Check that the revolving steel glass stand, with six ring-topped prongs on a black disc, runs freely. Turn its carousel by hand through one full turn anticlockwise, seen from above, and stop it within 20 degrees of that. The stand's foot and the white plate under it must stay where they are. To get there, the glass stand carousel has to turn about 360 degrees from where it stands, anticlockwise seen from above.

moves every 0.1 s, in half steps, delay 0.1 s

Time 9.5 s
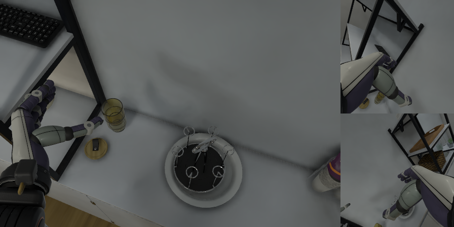C558 R497607227480521596598501520093t515490622i521603619m504605623r487605619l472601598e484665130 L456599315555531578580509440093t515510622i521397619m504395623r487394619l472398598e426666257

hold
L505508504503502503500
L513520510504506511500
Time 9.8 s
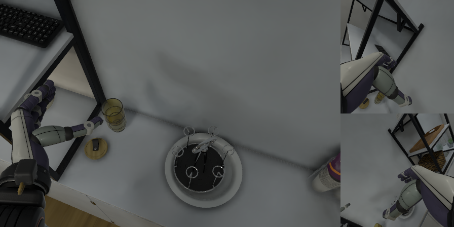C558 R497607227480521596598501520093t515490622i521603619m504605623r487605619l472601598e484665130 L456599315555530578580509440093t515510622i521397619m504395623r487394619l472398598e426666257

L522534516505508518500
R498498499 L527542518510512522500
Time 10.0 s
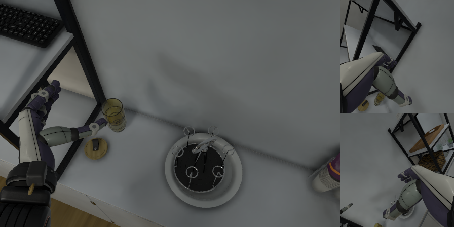C558 R497607227480521596598502520093t515490622i521603619m504605623r487605619l472601598e484665130 L458602317555532577577515438093t515510622i521397619m504395623r487394619l472398598e423668257

L533548521511514524500
L534552523511516529500
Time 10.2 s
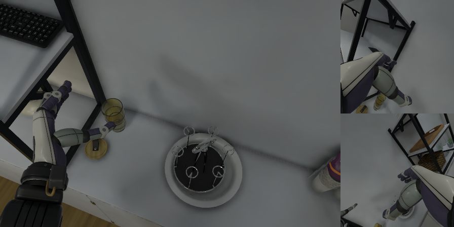C558 R497607227480521596598502520093t515490622i521603619m504605623r487605619l472601598e484665130 L461608319556534576573524435093t515510622i521397619m504395623r487394619l472398598e417671257

L534552523513516530500
L534552521513516530500
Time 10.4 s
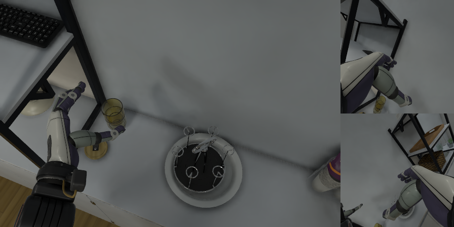C558 R497607227480521596598502520093t515490622i521603619m504605623r487605619l472601598e484665130 L465614321556537574565535433093t515510622i521397619m504395623r487394619l472398598e410673257

L535552520511516529500
L533550519511516529500
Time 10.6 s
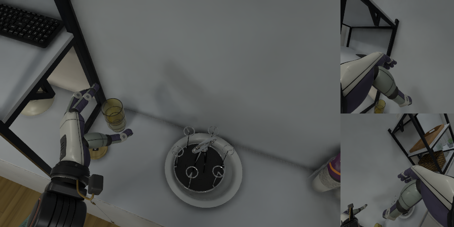C558 R497607227480521596598502520093t515490622i521603619m504605623r487605619l472601598e484665130 L469620324556540572557545431093t515510622i521397619m504395623r487394619l472398598e404674259

L535550520511516529500
L534550521513516530500
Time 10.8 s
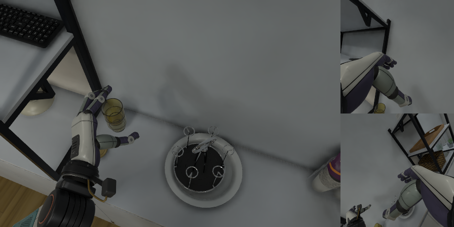C558 R497607227480521596598502520093t515490622i521603619m504605623r487605619l472601598e484665130 L473625326556543571547554430093t515510622i521397619m504395623r487394619l472398598e399674260

L533550521513516530500
L533550519511516529500
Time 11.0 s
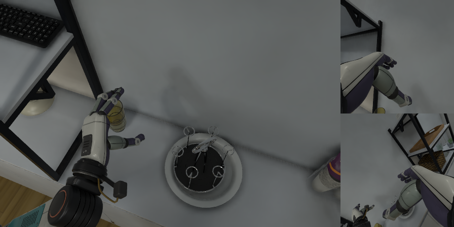C558 R497607227480521596598502520093t515490622i521603619m504605623r487605619l472601598e484665130 L477631328555546570536563431093t515510622i521397619m504395623r487394619l472398598e394673262

L535552520511516529500
L536552522511516529500
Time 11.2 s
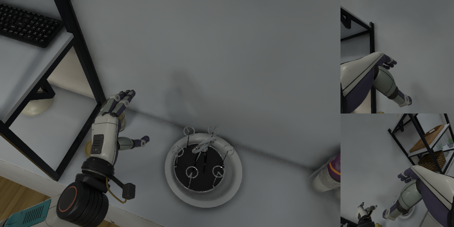C558 R497607227480521596598502520093t515490622i521603619m504605623r487605619l472601598e484665130 L481637331554549569525569432093t515510622i521397619m504395623r487394619l472398598e391672265

L536554522511518529500
L535554520513518530500
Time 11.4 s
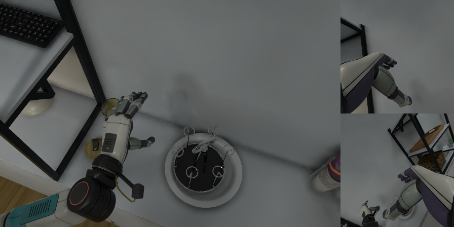C558 R498607227481521596598502519093t515490622i521603619m504605623r487605619l472601598e484665130 L486643333553552567512574434093t515510622i521397619m504395623r487394619l472398598e389670268

L535558524513516530500
L541562531511514529500
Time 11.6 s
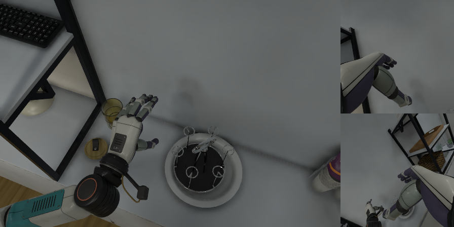C558 R497606227481521596598501519093t515490622i521603619m504605623r487605619l472601598e483665129 L489649335551554567499578438093t515510622i521397619m504395623r487394619l472398598e387668270

L546568535511516529500
L548572536511516529500
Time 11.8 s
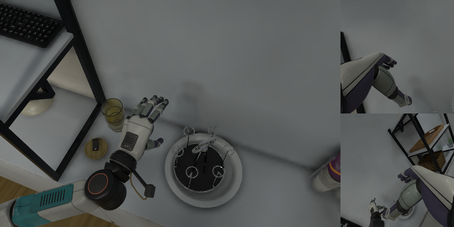C558 R498607227481521596598502520093t515490622i521603619m504605623r487605619l472601598e484665129 L495657339548557567487580442093t515510622i521397619m504395623r487394619l472398598e388666273

L546574539509512524500
L549574543507510518500
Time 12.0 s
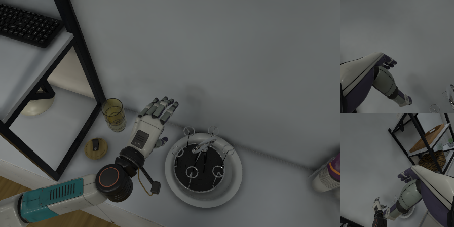C558 R496606227480521596598501520093t515490622i521603619m504605623r487605619l472601598e484665130 L500668345545559567473580447093t515510622i521397619m504395623r487394619l472398598e393664275

L550570541504508511500
R503500499 L542560538502504505500
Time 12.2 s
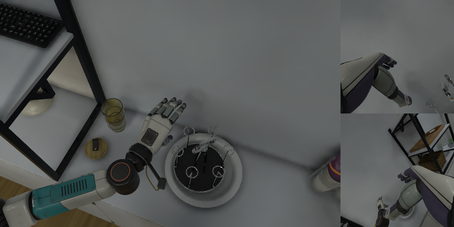C558 R497606227480521596598502520093t515490622i521603619m504605623r487605619l472601598e484665130 L504674349544560567468580449093t515510622i521397619m504395623r487394619l472398598e396663275

L529546530
L519532521
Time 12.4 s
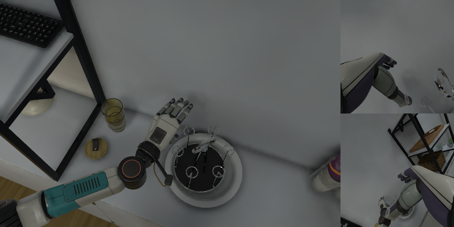C558 R497607227481521596598502519093t515490622i521603619m504605623r487605619l472601598e484665130 L508680353544560567466580450093t515510622i521397619m504395623r487394619l472398598e403663275

L512518514
L504506506
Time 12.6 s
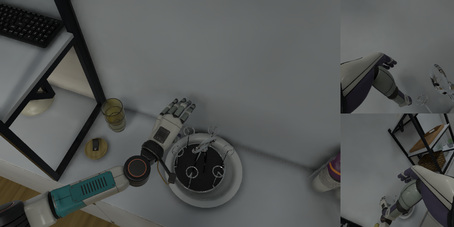C558 R497607227481521596598502519093t515490622i521603619m504605623r487605619l472601598e484665130 L510684355544560567466580450093t515510622i521397619m504395623r487394619l472398598e407662274

L500500500
hold
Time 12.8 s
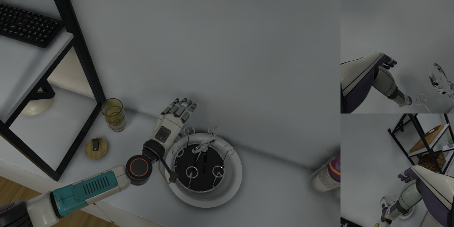C558 R497606227481521596598502520093t515490622i521603619m504605623r487605619l472601598e484665130 L510684355544560567467580450093t515510622i521397619m504395623r487394619l472398598e409662274

hold
R501500498
hold
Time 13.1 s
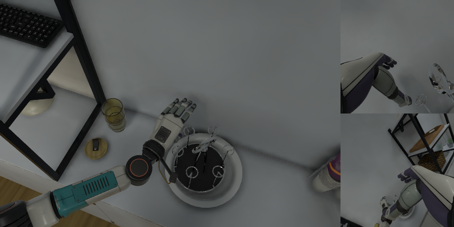C558 R497607227481521596598502520093t515490622i521603619m504605623r487605619l472601598e484665130 L511684355544560567467580450093t515510622i521397619m504395623r487394619l472398598e409662274

hold
L500496500
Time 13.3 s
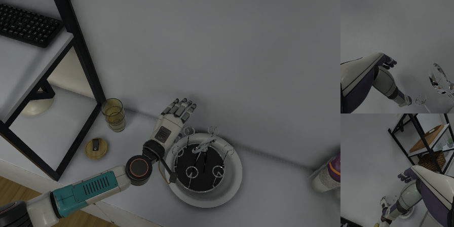C558 R497607227480521596598502520093t515490622i521603619m504605623r487605619l472601598e484665129 L510684355544560567467580450093t515510622i521397619m504395623r487394619l472398598e409662274

hold
hold
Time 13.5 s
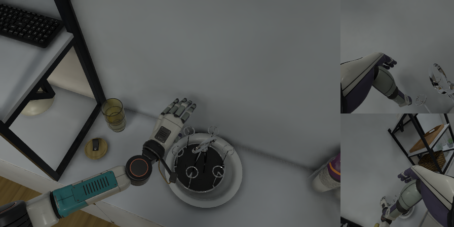C558 R497607227480521596598502520093t515490622i521603619m504605623r487605619l472601598e484665129 L510684355544560567467580450093t515510622i521397619m504395623r487394619l472398598e409662274

L499504502
L506526507500502500500
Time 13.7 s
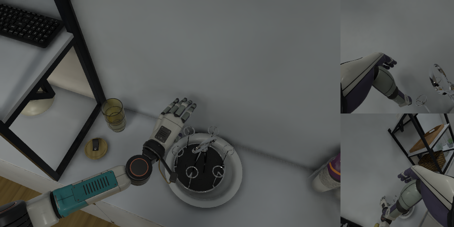C558 R497607227480521596598502520093t515490622i521603619m504605623r487605619l472601598e484665129 L510684355544560567467580450093t515510622i521397619m504395623r487394619l472398598e409662274

L511546509
L508546506
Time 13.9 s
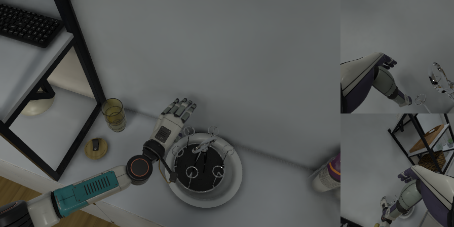C558 R497607227480521596598502520093t515490622i521603619m504605623r487605619l472601598e484665129 L511686356544560566466580450093t515510622i521397619m504395623r487394619l472398598e411662274

L501534498
L494516489
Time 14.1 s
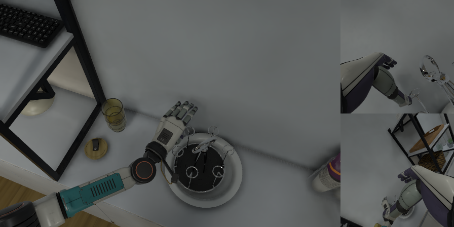C558 R497607227481521596598502520093t515490622i521603619m504605623r487605619l472601598e484665129 L512692357544560566466580450093t515510622i521397619m504395623r487394619l472398598e414661273

L491506481
L490502472499500502500
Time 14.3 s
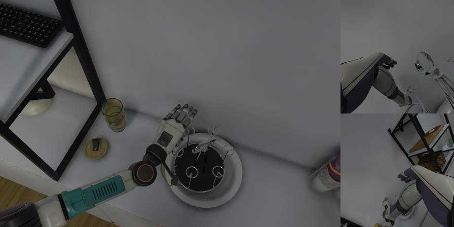C558 R497607227480521596598502520093t515490622i521603619m504605623r487605619l472601598e484665129 L512694356545560566466580450093t515510622i521397619m504395623r487394619l472398598e414661272

L491500461497500501500
L494498447
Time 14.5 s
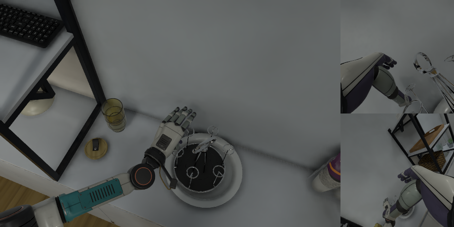C558 R497607227480521596598502520093t515490622i521603619m504605623r487605619l472601598e484665129 L511694353544561566466579450093t515509622i521397619m504395623r487394619l472398598e412663271

L501498437499500502500
L512500436
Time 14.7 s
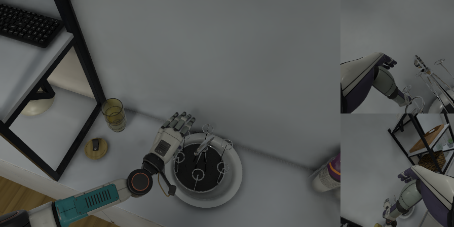C558 R497607227480521596598502520093t515490622i521603619m504605623r487605619l472601598e484665129 L510694347544561565466579449093t515509622i521397619m504395623r487394619l472398598e408666269

L525500437
L535500443
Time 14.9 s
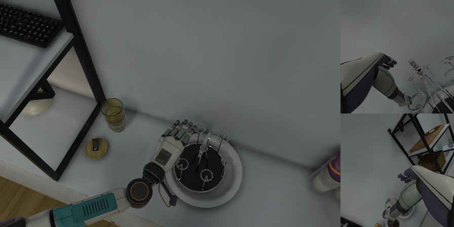C558 R497607227480521596598502520093t515490622i521603619m504605623r487605619l472601598e484665129 L511694340544562565465578449093t515509622i521397619m504395623r487394619l472398598e407669266

L546498450
L552498459
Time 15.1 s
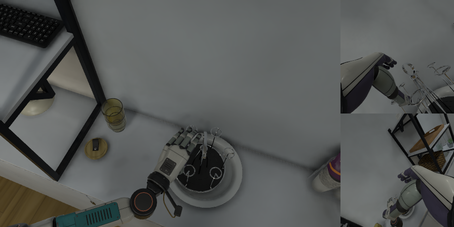C558 R497607227480521596598502520093t515490622i521603619m504605623r487605619l472601598e484665129 L515694334544562565465578449093t515509622i521397619m504395623r487394619l472398598e409670263

L555498467
L554498480501500498500
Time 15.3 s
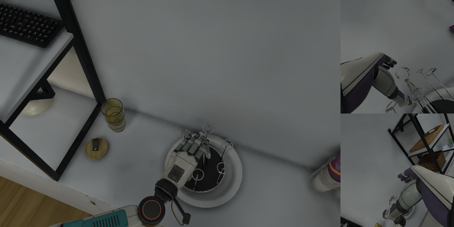C558 R497607227480521596598502520093t515490622i521603619m504605623r487605619l472601598e484665130 L521694329544562565465579449093t515510622i521397619m504395623r487394619l472398598e414670260

L546498489
L535498495
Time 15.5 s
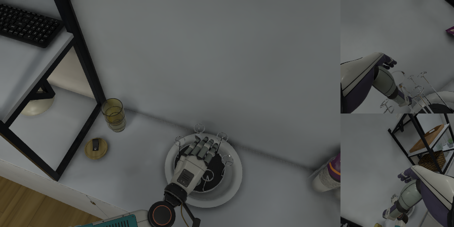C558 R497607227480521596598502520093t515490622i521603619m504605623r487605619l472601598e484665130 L527694327544561566466579449093t515510622i521397619m504395623r487394619l472398598e420669258

L527498498
L520498500501500498500
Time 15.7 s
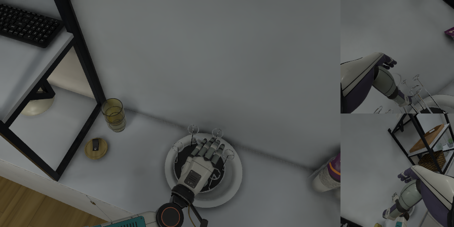C558 R497607227480521596598502520093t515490622i521603619m504605623r487605619l472601598e484665130 L531694327544561566466579449093t515510622i521397619m504395623r487394619l472398598e425667258

L513498499
R502500501 L503492499
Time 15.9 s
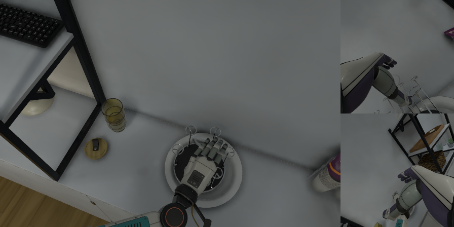C558 R497607227480521596598501520093t515490622i521603619m504605623r487605619l472601598e484665130 L533694327544561566466579449093t515510622i521397619m504395623r487394619l472398598e428665257

L487482499
L465470500499500502500e452520510
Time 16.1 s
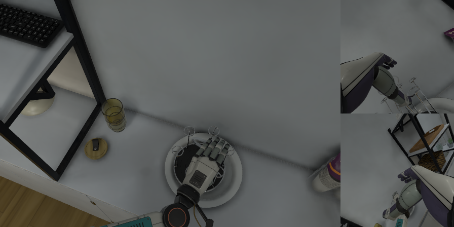C558 R498607227481521596598502520093t515490622i521603619m504605623r487605619l472601598e484665130 L534693327544561566466579449093t515510622i521397619m504395623r487394619l472398598e428665257

L446460503e433526515
L428466521e423524521
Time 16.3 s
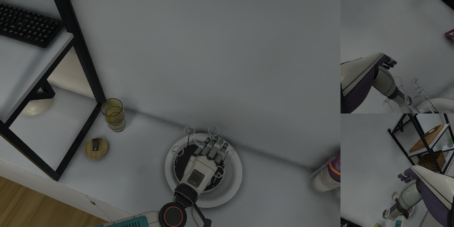C558 R497607227481521596598502519093t515490622i521603619m504605623r487605619l472601598e483665129 L531691326544561566466579449093t515510622i521397619m504395623r487394619l472398598e424667258

R501500503 L419482541497500501500
L427492562
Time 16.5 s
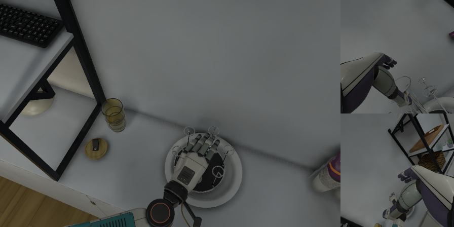C558 R497607227481521596598501519093t515490622i521603619m504605623r487605619l472601598e483665129 L523687328544562566466579449093t515510622i521397619m504395623r487394619l472398598e415670260

R500498500 L441496577
L464498589503500499500
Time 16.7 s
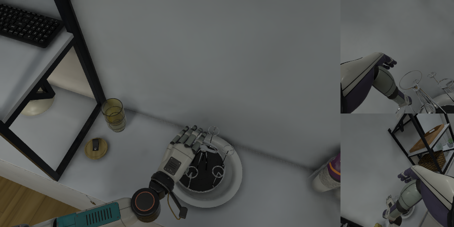C558 R497607227480521596598502520093t515490622i521603619m504605623r487605619l472601598e484665130 L515686334543563565465578448093t515510622i521397619m504395623r487394619l472398598e408670264

R501500498 L485498590503500497500
L504498576
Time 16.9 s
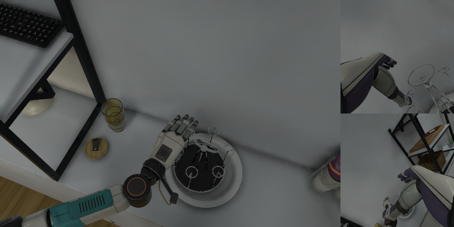C558 R497606227480521596598501520093t515490622i521603619m504605623r487605619l472601598e484665130 L511686344544562565465579449093t515510622i521397619m504395623r487394619l472398598e406668268

L511498555
L510498528
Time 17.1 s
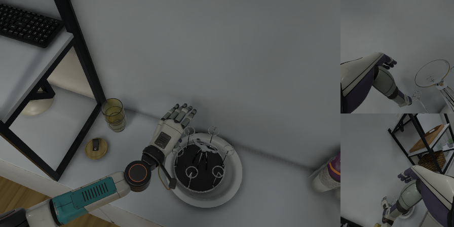C558 R497607227480521596598502520093t515490622i521603619m504605623r487605619l472601598e484665130 L511686354544561566466579449093t515510622i521397619m504395623r487394619l472398598e412663272

hold
hold
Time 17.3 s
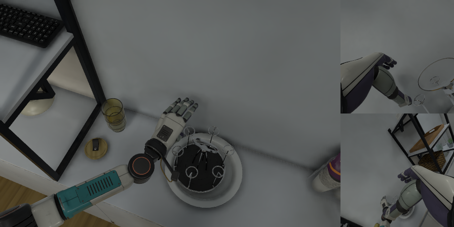C558 R497607227480521596598502520093t515490622i521603619m504605623r487605619l472601598e484665130 L512686357544561566466579449093t515510622i521397619m504395623r487394619l472398598e412662272

L498498499
L498502499
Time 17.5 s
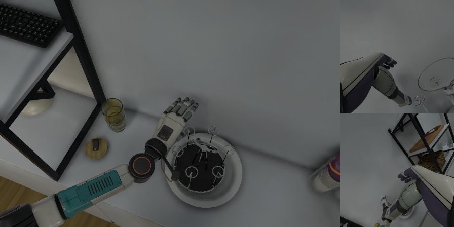C558 R497607227480521596598502520093t515490622i521603619m504605623r487605619l472601598e484665130 L512685357544561566466579449093t515510622i521397619m504395623r487394619l472398598e413662272

L499518502
L499536502
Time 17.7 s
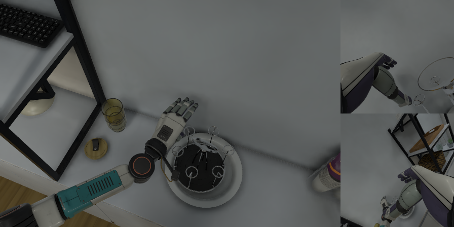C558 R497607227481521596598502520093t515490622i521603619m504605623r487605619l472601598e484665129 L512687357544561566466579449093t515510622i521397619m504395623r487394619l472398598e413662272

L500536500
L498530495
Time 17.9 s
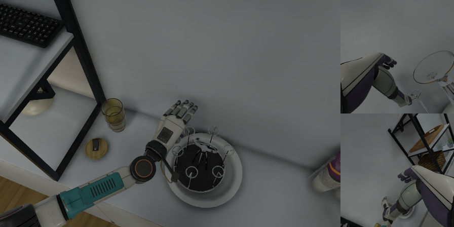C558 R497607227481521596598502520093t515490622i521603619m504605623r487605619l472601598e484665129 L512691357544561566466579449093t515510622i521397619m504395623r487394619l472398598e414662272

L496516489
L493508482
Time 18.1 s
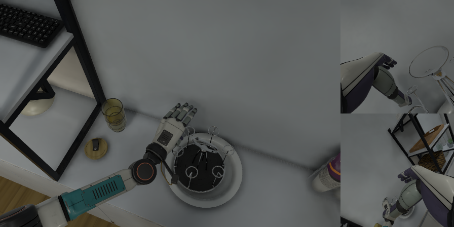C558 R497607227481521596598502520093t515490622i521603619m504605623r487605619l472601598e484665129 L512694356544561566466579449093t515510622i521397619m504395623r487394619l472398598e415662271

L489500471
L489500460
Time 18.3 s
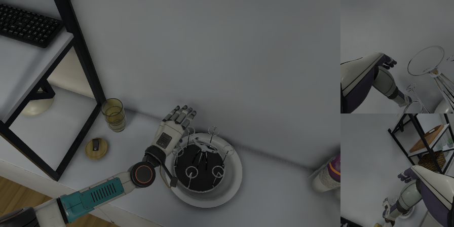C558 R497607227480521596598502520093t515490622i521603619m504605623r487605619l472601598e484665129 L511694354544561566466579449093t515510622i521397619m504395623r487394619l472398598e414663271

L494500447499500502500
L503500438
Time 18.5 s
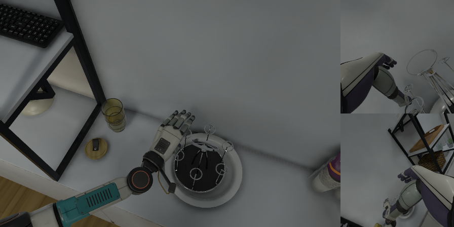C558 R497607227480521596598502520093t515490622i521603619m504605623r487605619l472601598e484665129 L510694349544561566466579449093t515509622i521397619m504395623r487394619l472398598e410666268

L513498434
L523498436
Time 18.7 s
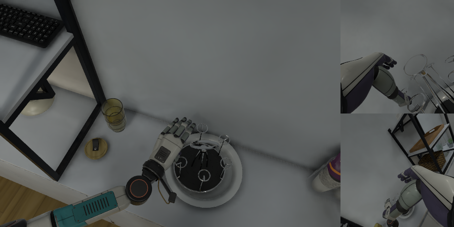C558 R497607227480521596598502520093t515490622i521603619m504605623r487605619l472601598e484665129 L511694342544562565465579449093t515510622i521397619m504395623r487394619l472398598e408669265

L535500443e518508477
L546500450e532500481
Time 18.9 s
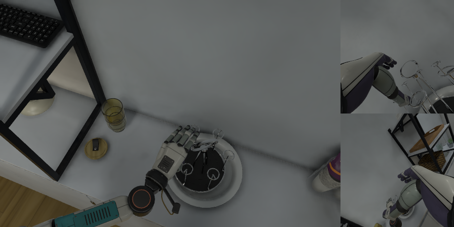C558 R497607227480521596598502520093t515490622i521603619m504605623r487605619l472601598e484665129 L514694335544562566465579449093t515510622i521397619m504395623r487394619l472398598e408671262

L554498460
L557498468
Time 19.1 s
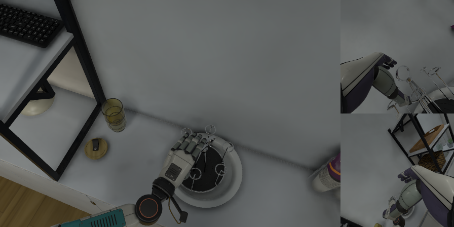C558 R497607227481521596598502520093t515490622i521603619m504605623r487605619l472601598e484665129 L519694330544562566465579449093t515510622i521397619m504395623r487394619l472398598e411671260

L553498479
L546498489
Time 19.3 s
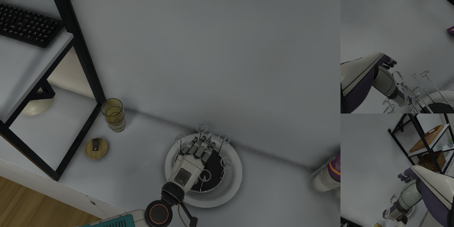C558 R497607227481521596598502520093t515490622i521603619m504605623r487605619l472601598e484665129 L525694327544561566465579449093t515510622i521397619m504395623r487394619l472398598e417670258

L537500496501500498500
L529500499
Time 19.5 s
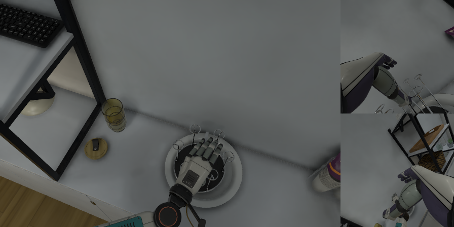C558 R497607227481521596598502520093t515490622i521603619m504605623r487605619l472601598e484665129 L530694326544561566466579449093t515510622i521397619m504395623r487394619l472398598e423668257

L520498500
L511496500
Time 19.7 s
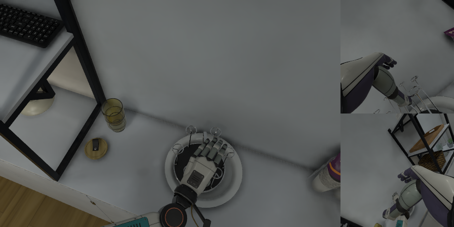C558 R497607227481521596598502520093t515490622i521603619m504605623r487605619l472601598e484665130 L533694327544561566466579450093t515510622i521397619m504395623r487394619l472398598e427666256

L500492500
L485484500
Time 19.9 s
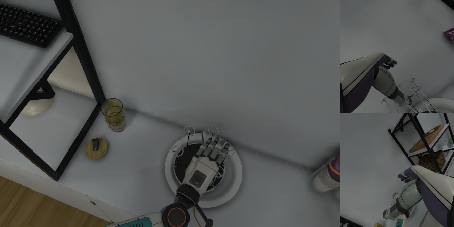C558 R497607227481521596598502520093t515490622i521603619m504605623r487605619l472601598e484665129 L534694327544561566466579449093t515510622i521397619m504395623r487394619l472398598e429665256

L465470500
L450460505499500502500
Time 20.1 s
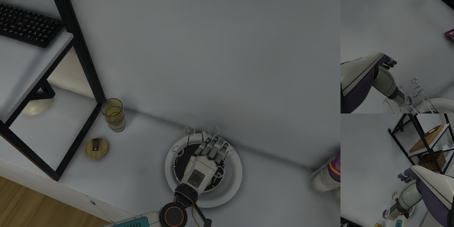C558 R497607227480521596598502520093t515490622i521603619m504605623r487605619l472601598e484665129 L532692326544561566466579449093t515510622i521397619m504395623r487394619l472398598e427666256

R497498501 L432468521497500501500
L420480540
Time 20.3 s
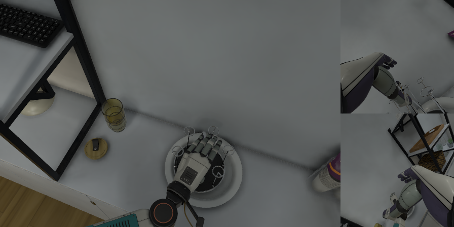C558 R497607227480521596598502520093t515490622i521603619m504605623r487605619l472601598e484665129 L526687327544562565465579449093t515510622i521397619m504395623r487394619l472398598e420670256

L425490559
L442496575
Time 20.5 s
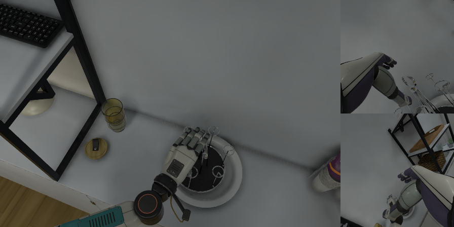C558 R497607227480521596598502520093t515490622i521603619m504605623r487605619l472601598e484665130 L517686332544562565465578448093t515510622i521397619m504395623r487394619l472398598e412672259

L465498587503500499500
L485500591
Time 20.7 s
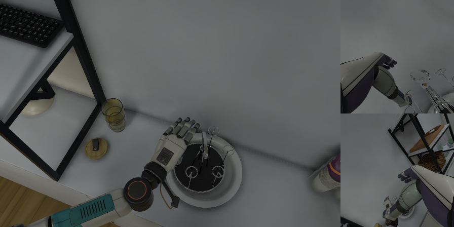C558 R497606227480521596598501520093t515490622i521603619m504605623r487605619l472601598e484665130 L511686341544562565466579449093t515510622i521397619m504395623r487394619l472398598e407671263

L502500577
L511498555501500498500
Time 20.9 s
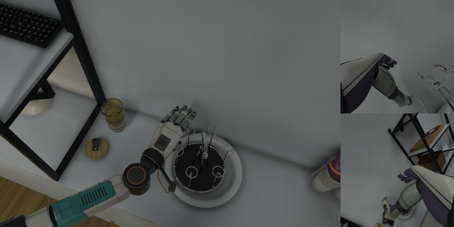C558 R497607227481521596598502520093t515490622i521603619m504605623r487605619l472601598e484665130 L510686351544561566466579449093t515510622i521397619m504395623r487394619l472398598e408668267

L510498528
hold
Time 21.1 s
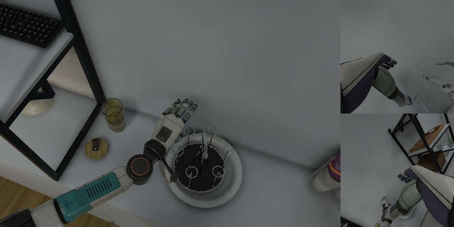C558 R497607227481521596598502520093t515490622i521603619m504605623r487605619l472601598e484665130 L512685357545561566466579450093t515510622i521397619m504395623r487394619l472398598e412664270

hold
hold
L502518501
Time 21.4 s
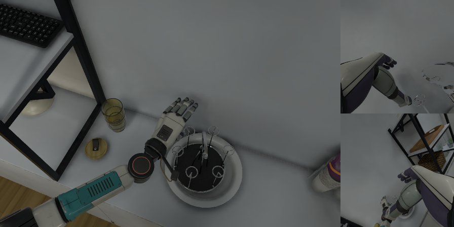C558 R497607227480521596598502520093t515490622i521603619m504605623r487605619l472601598e484665130 L512686357545561566466580450093t515510622i521397619m504395623r487394619l472398598e413663270

L502536501
L500538500
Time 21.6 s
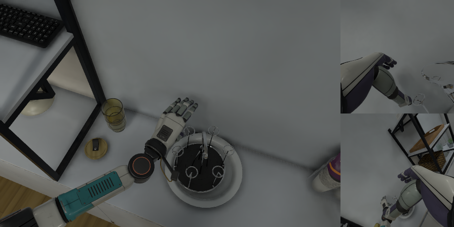C558 R497607227480521596598502520093t515490622i521603619m504605623r487605619l472601598e484665130 L512687357545561566466580450093t515510622i521397619m504395623r487394619l472398598e414663270

L497530497
L494516489
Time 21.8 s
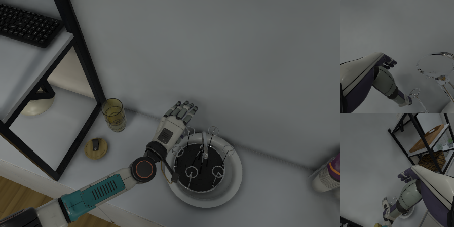C558 R497607227481521596598502520093t515490622i521603619m504605623r487605619l472601598e484665130 L512692357545561566466580450093t515510622i521397619m504395623r487394619l472398598e416662270

L493506482
L490502472
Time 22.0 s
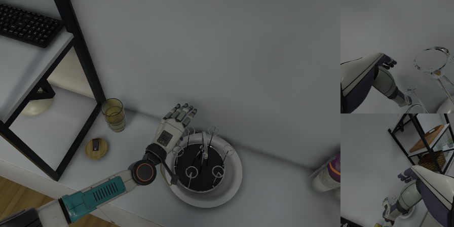C558 R497607227480521596598502520093t515490622i521603619m504605623r487605619l472601598e484665130 L512694356545561566466580450093t515510622i521397619m504395623r487394619l472398598e415663270

L489500460499500502500e469526480
L494500447e469528476
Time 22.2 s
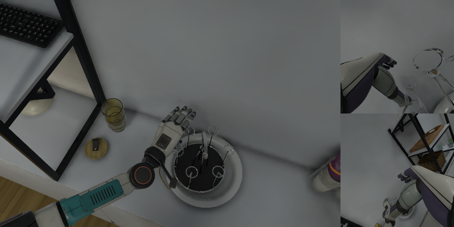C558 R497607227480521596598502520093t515490622i521603619m504605623r487605619l472601598e484665130 L511694353545561566466580450093t515510622i521397619m504395623r487394619l472398598e413665268

L501500437499500502500e478528471
L513500434
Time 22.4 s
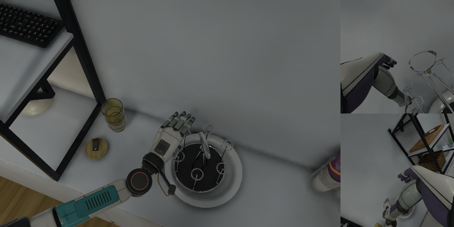C558 R497607227480521596598502520093t515490622i521603619m504605623r487605619l472601598e484665130 L510694348544561566466579449093t515509622i521397619m504395623r487394619l472398598e410668265

L525498437
L535500443
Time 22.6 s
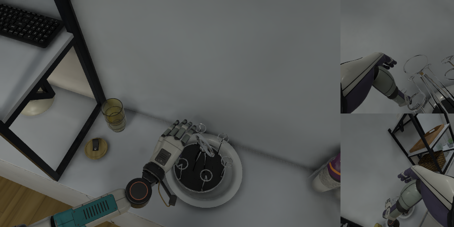C558 R497606227480521596598502520093t515490622i521603619m504605623r487605619l472601598e484665130 L511694340544562565465579449093t515509622i521397619m504395623r487394619l472398598e408671262

L543500451
L552498459
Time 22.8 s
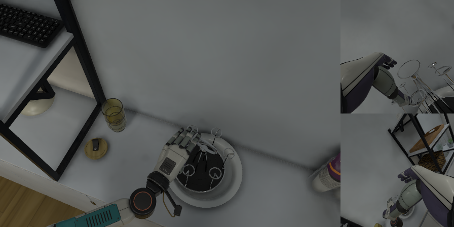C558 R497607227480521596598502520093t515490622i521603619m504605623r487605619l472601598e484665130 L515694334544562565465579449093t515510622i521397619m504395623r487394619l472398598e410672258

L557498468
L554498480
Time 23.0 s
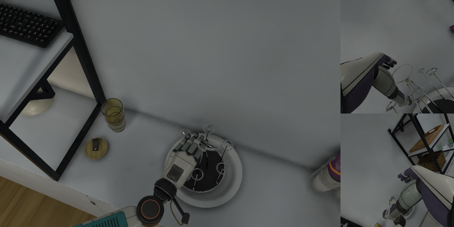C558 R497607227481521596598502520093t515490622i521603619m504605623r487605619l472601598e484665130 L521694329544562565465579449093t515510622i521397619m504395623r487394619l472398598e415672256

L547498487501500498500
L537500496
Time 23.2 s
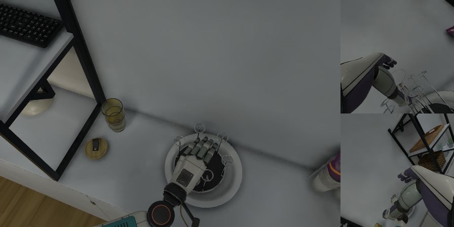C558 R497607227481521596598502520093t515490622i521603619m504605623r487605619l472601598e484665130 L528694327544561566465579449093t515510622i521397619m504395623r487394619l472398598e424669254

L528500501
L522498501
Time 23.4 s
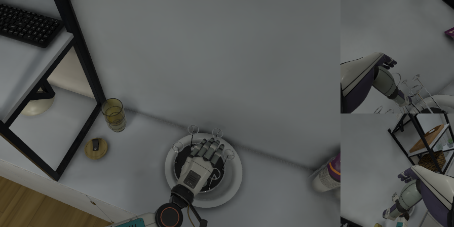C558 R497607227481521596598502520093t515490622i521603619m504605623r487605619l472601598e484665130 L531694326544561566466579449093t515510622i521397619m504395623r487394619l472398598e426668255

L513498501
hold
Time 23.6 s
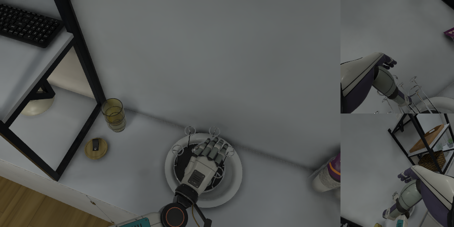C558 R497607227481521596598502520093t515490622i521603619m504605623r487605619l472601598e484665130 L534694327544561566466579449093t515510622i521397619m504395623r487394619l472398598e429666255

L500498500
hold
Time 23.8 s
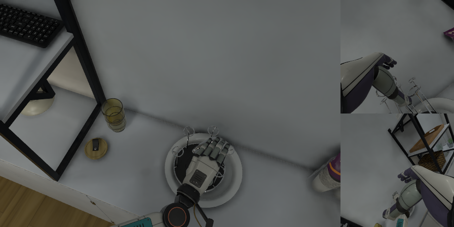C558 R497607227481521596598502520093t515490622i521603619m504605623r487605619l472601598e484665130 L534694327544561566466579449093t515510622i521397619m504395623r487394619l472398598e430665255

hold
L492492499
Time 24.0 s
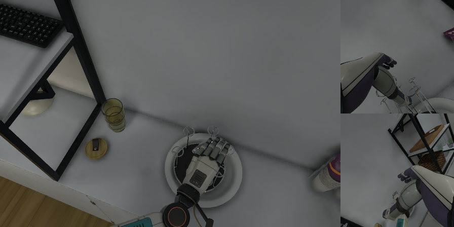C558 R497607227480521596598502520093t515490622i521603619m504605623r487605619l472601598e484665130 L534694327544561566466579449093t515510622i521397619m504395623r487394619l472398598e430665255

L485484496
L477468492499502502500
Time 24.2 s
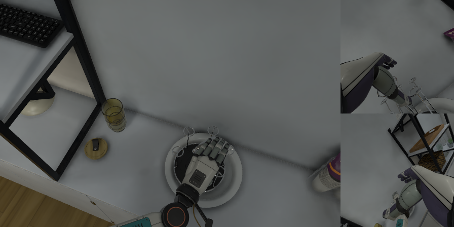C558 R497607227480521596598502520093t515490622i521603619m504605623r487605619l472601598e484665130 L533693326544561566466579449093t515510622i521397619m504395623r487394619l472398598e429666255

L471454487497506503500e451528498
L459440480494510504500e433530504
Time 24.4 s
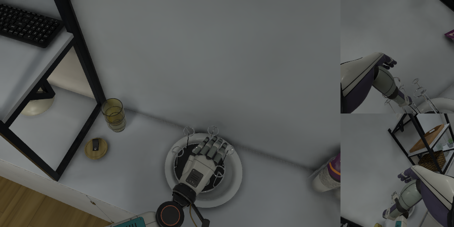C558 R497607227480521596598502520093t515490622i521603619m504605623r487605619l472601598e484665130 L530688325545563564464578449093t515510622i521397619m504395623r487394619l472398598e422670254

L445432472494512504500e420526514
L435434463494514504500
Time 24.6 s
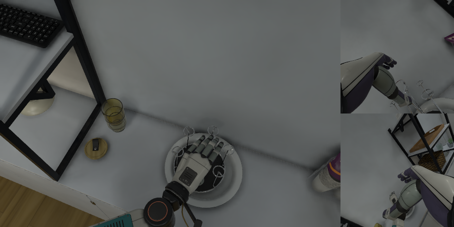C558 R497607227480521596598502520093t515490622i521603619m504605623r487605619l472601598e484665130 L526682323546564561461577449093t515510622i521397619m504395623r487394619l472398598e418672254

L432442460493514506500
L439456460495514507500
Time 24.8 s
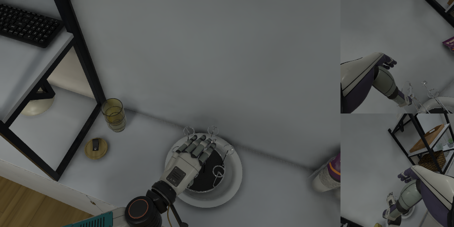C558 R497607227480521596598502520093t515490622i521603619m504605623r487605619l472601598e484665130 L518675318548567557457575449093t515510622i521397619m504395623r487394619l472398598e408674257

L447470466495512507500
L457482473496508505500
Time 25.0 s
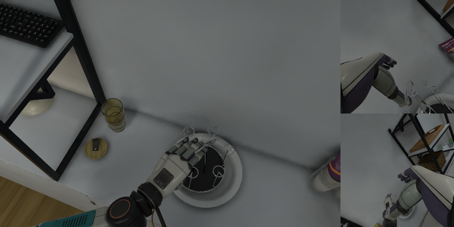C558 R497607227480521596598502520093t515490622i521603619m504605623r487605619l472601598e484665130 L511671313549569552452572450093t515510622i521397619m504395623r487394619l472398598e395673262

L469488480497506503500
L484494491
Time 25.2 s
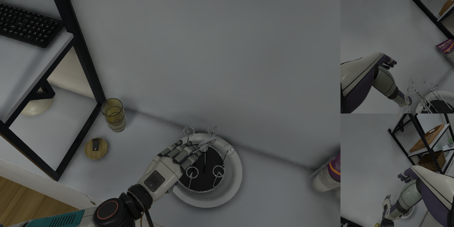C558 R497607227480521596598502520093t515490622i521603619m504605623r487605619l472601598e484665130 L508670311550570551450571450093t515510622i521397619m504395623r487394619l472398598e393673263

hold
hold
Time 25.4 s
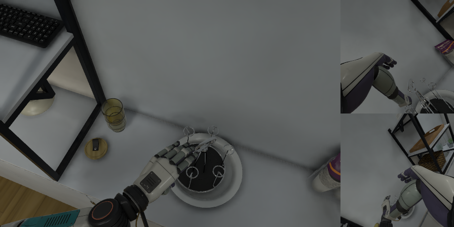C558 R497607227480521596598502520093t515490622i521603619m504605623r487605619l472601598e484665130 L507669311550571550450571450093t515510622i521397619m504395623r487394619l472398598e390672264

hold
hold
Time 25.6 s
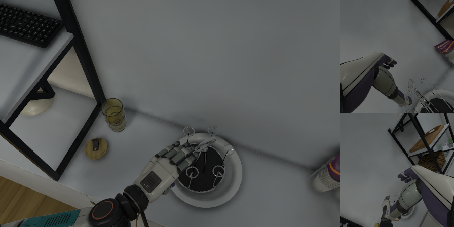C558 R497607227480521596598502520093t515490622i521603619m504605623r487605619l472601598e484665130 L507669311550571550450571450093t515510622i521397619m504395623r487394619l472398598e390672264

hold
hold
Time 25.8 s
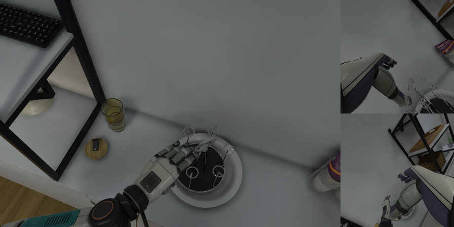C558 R497607227480521596598502520093t515490622i521603619m504605623r487605619l472601598e484665130 L507669311550571550450571450093t515510622i521397619m504395623r487394619l472398598e390672264

hold
hold
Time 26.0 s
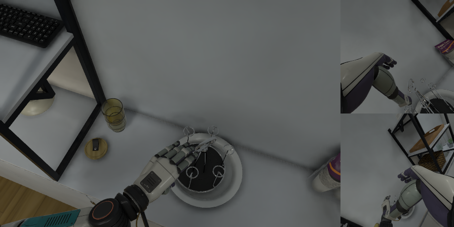C558 R497607227480521596598502520093t515490622i521603619m504605623r487605619l472601598e484665130 L507669311550571550450571450093t515510622i521397619m504395623r487394619l472398598e390672264

done
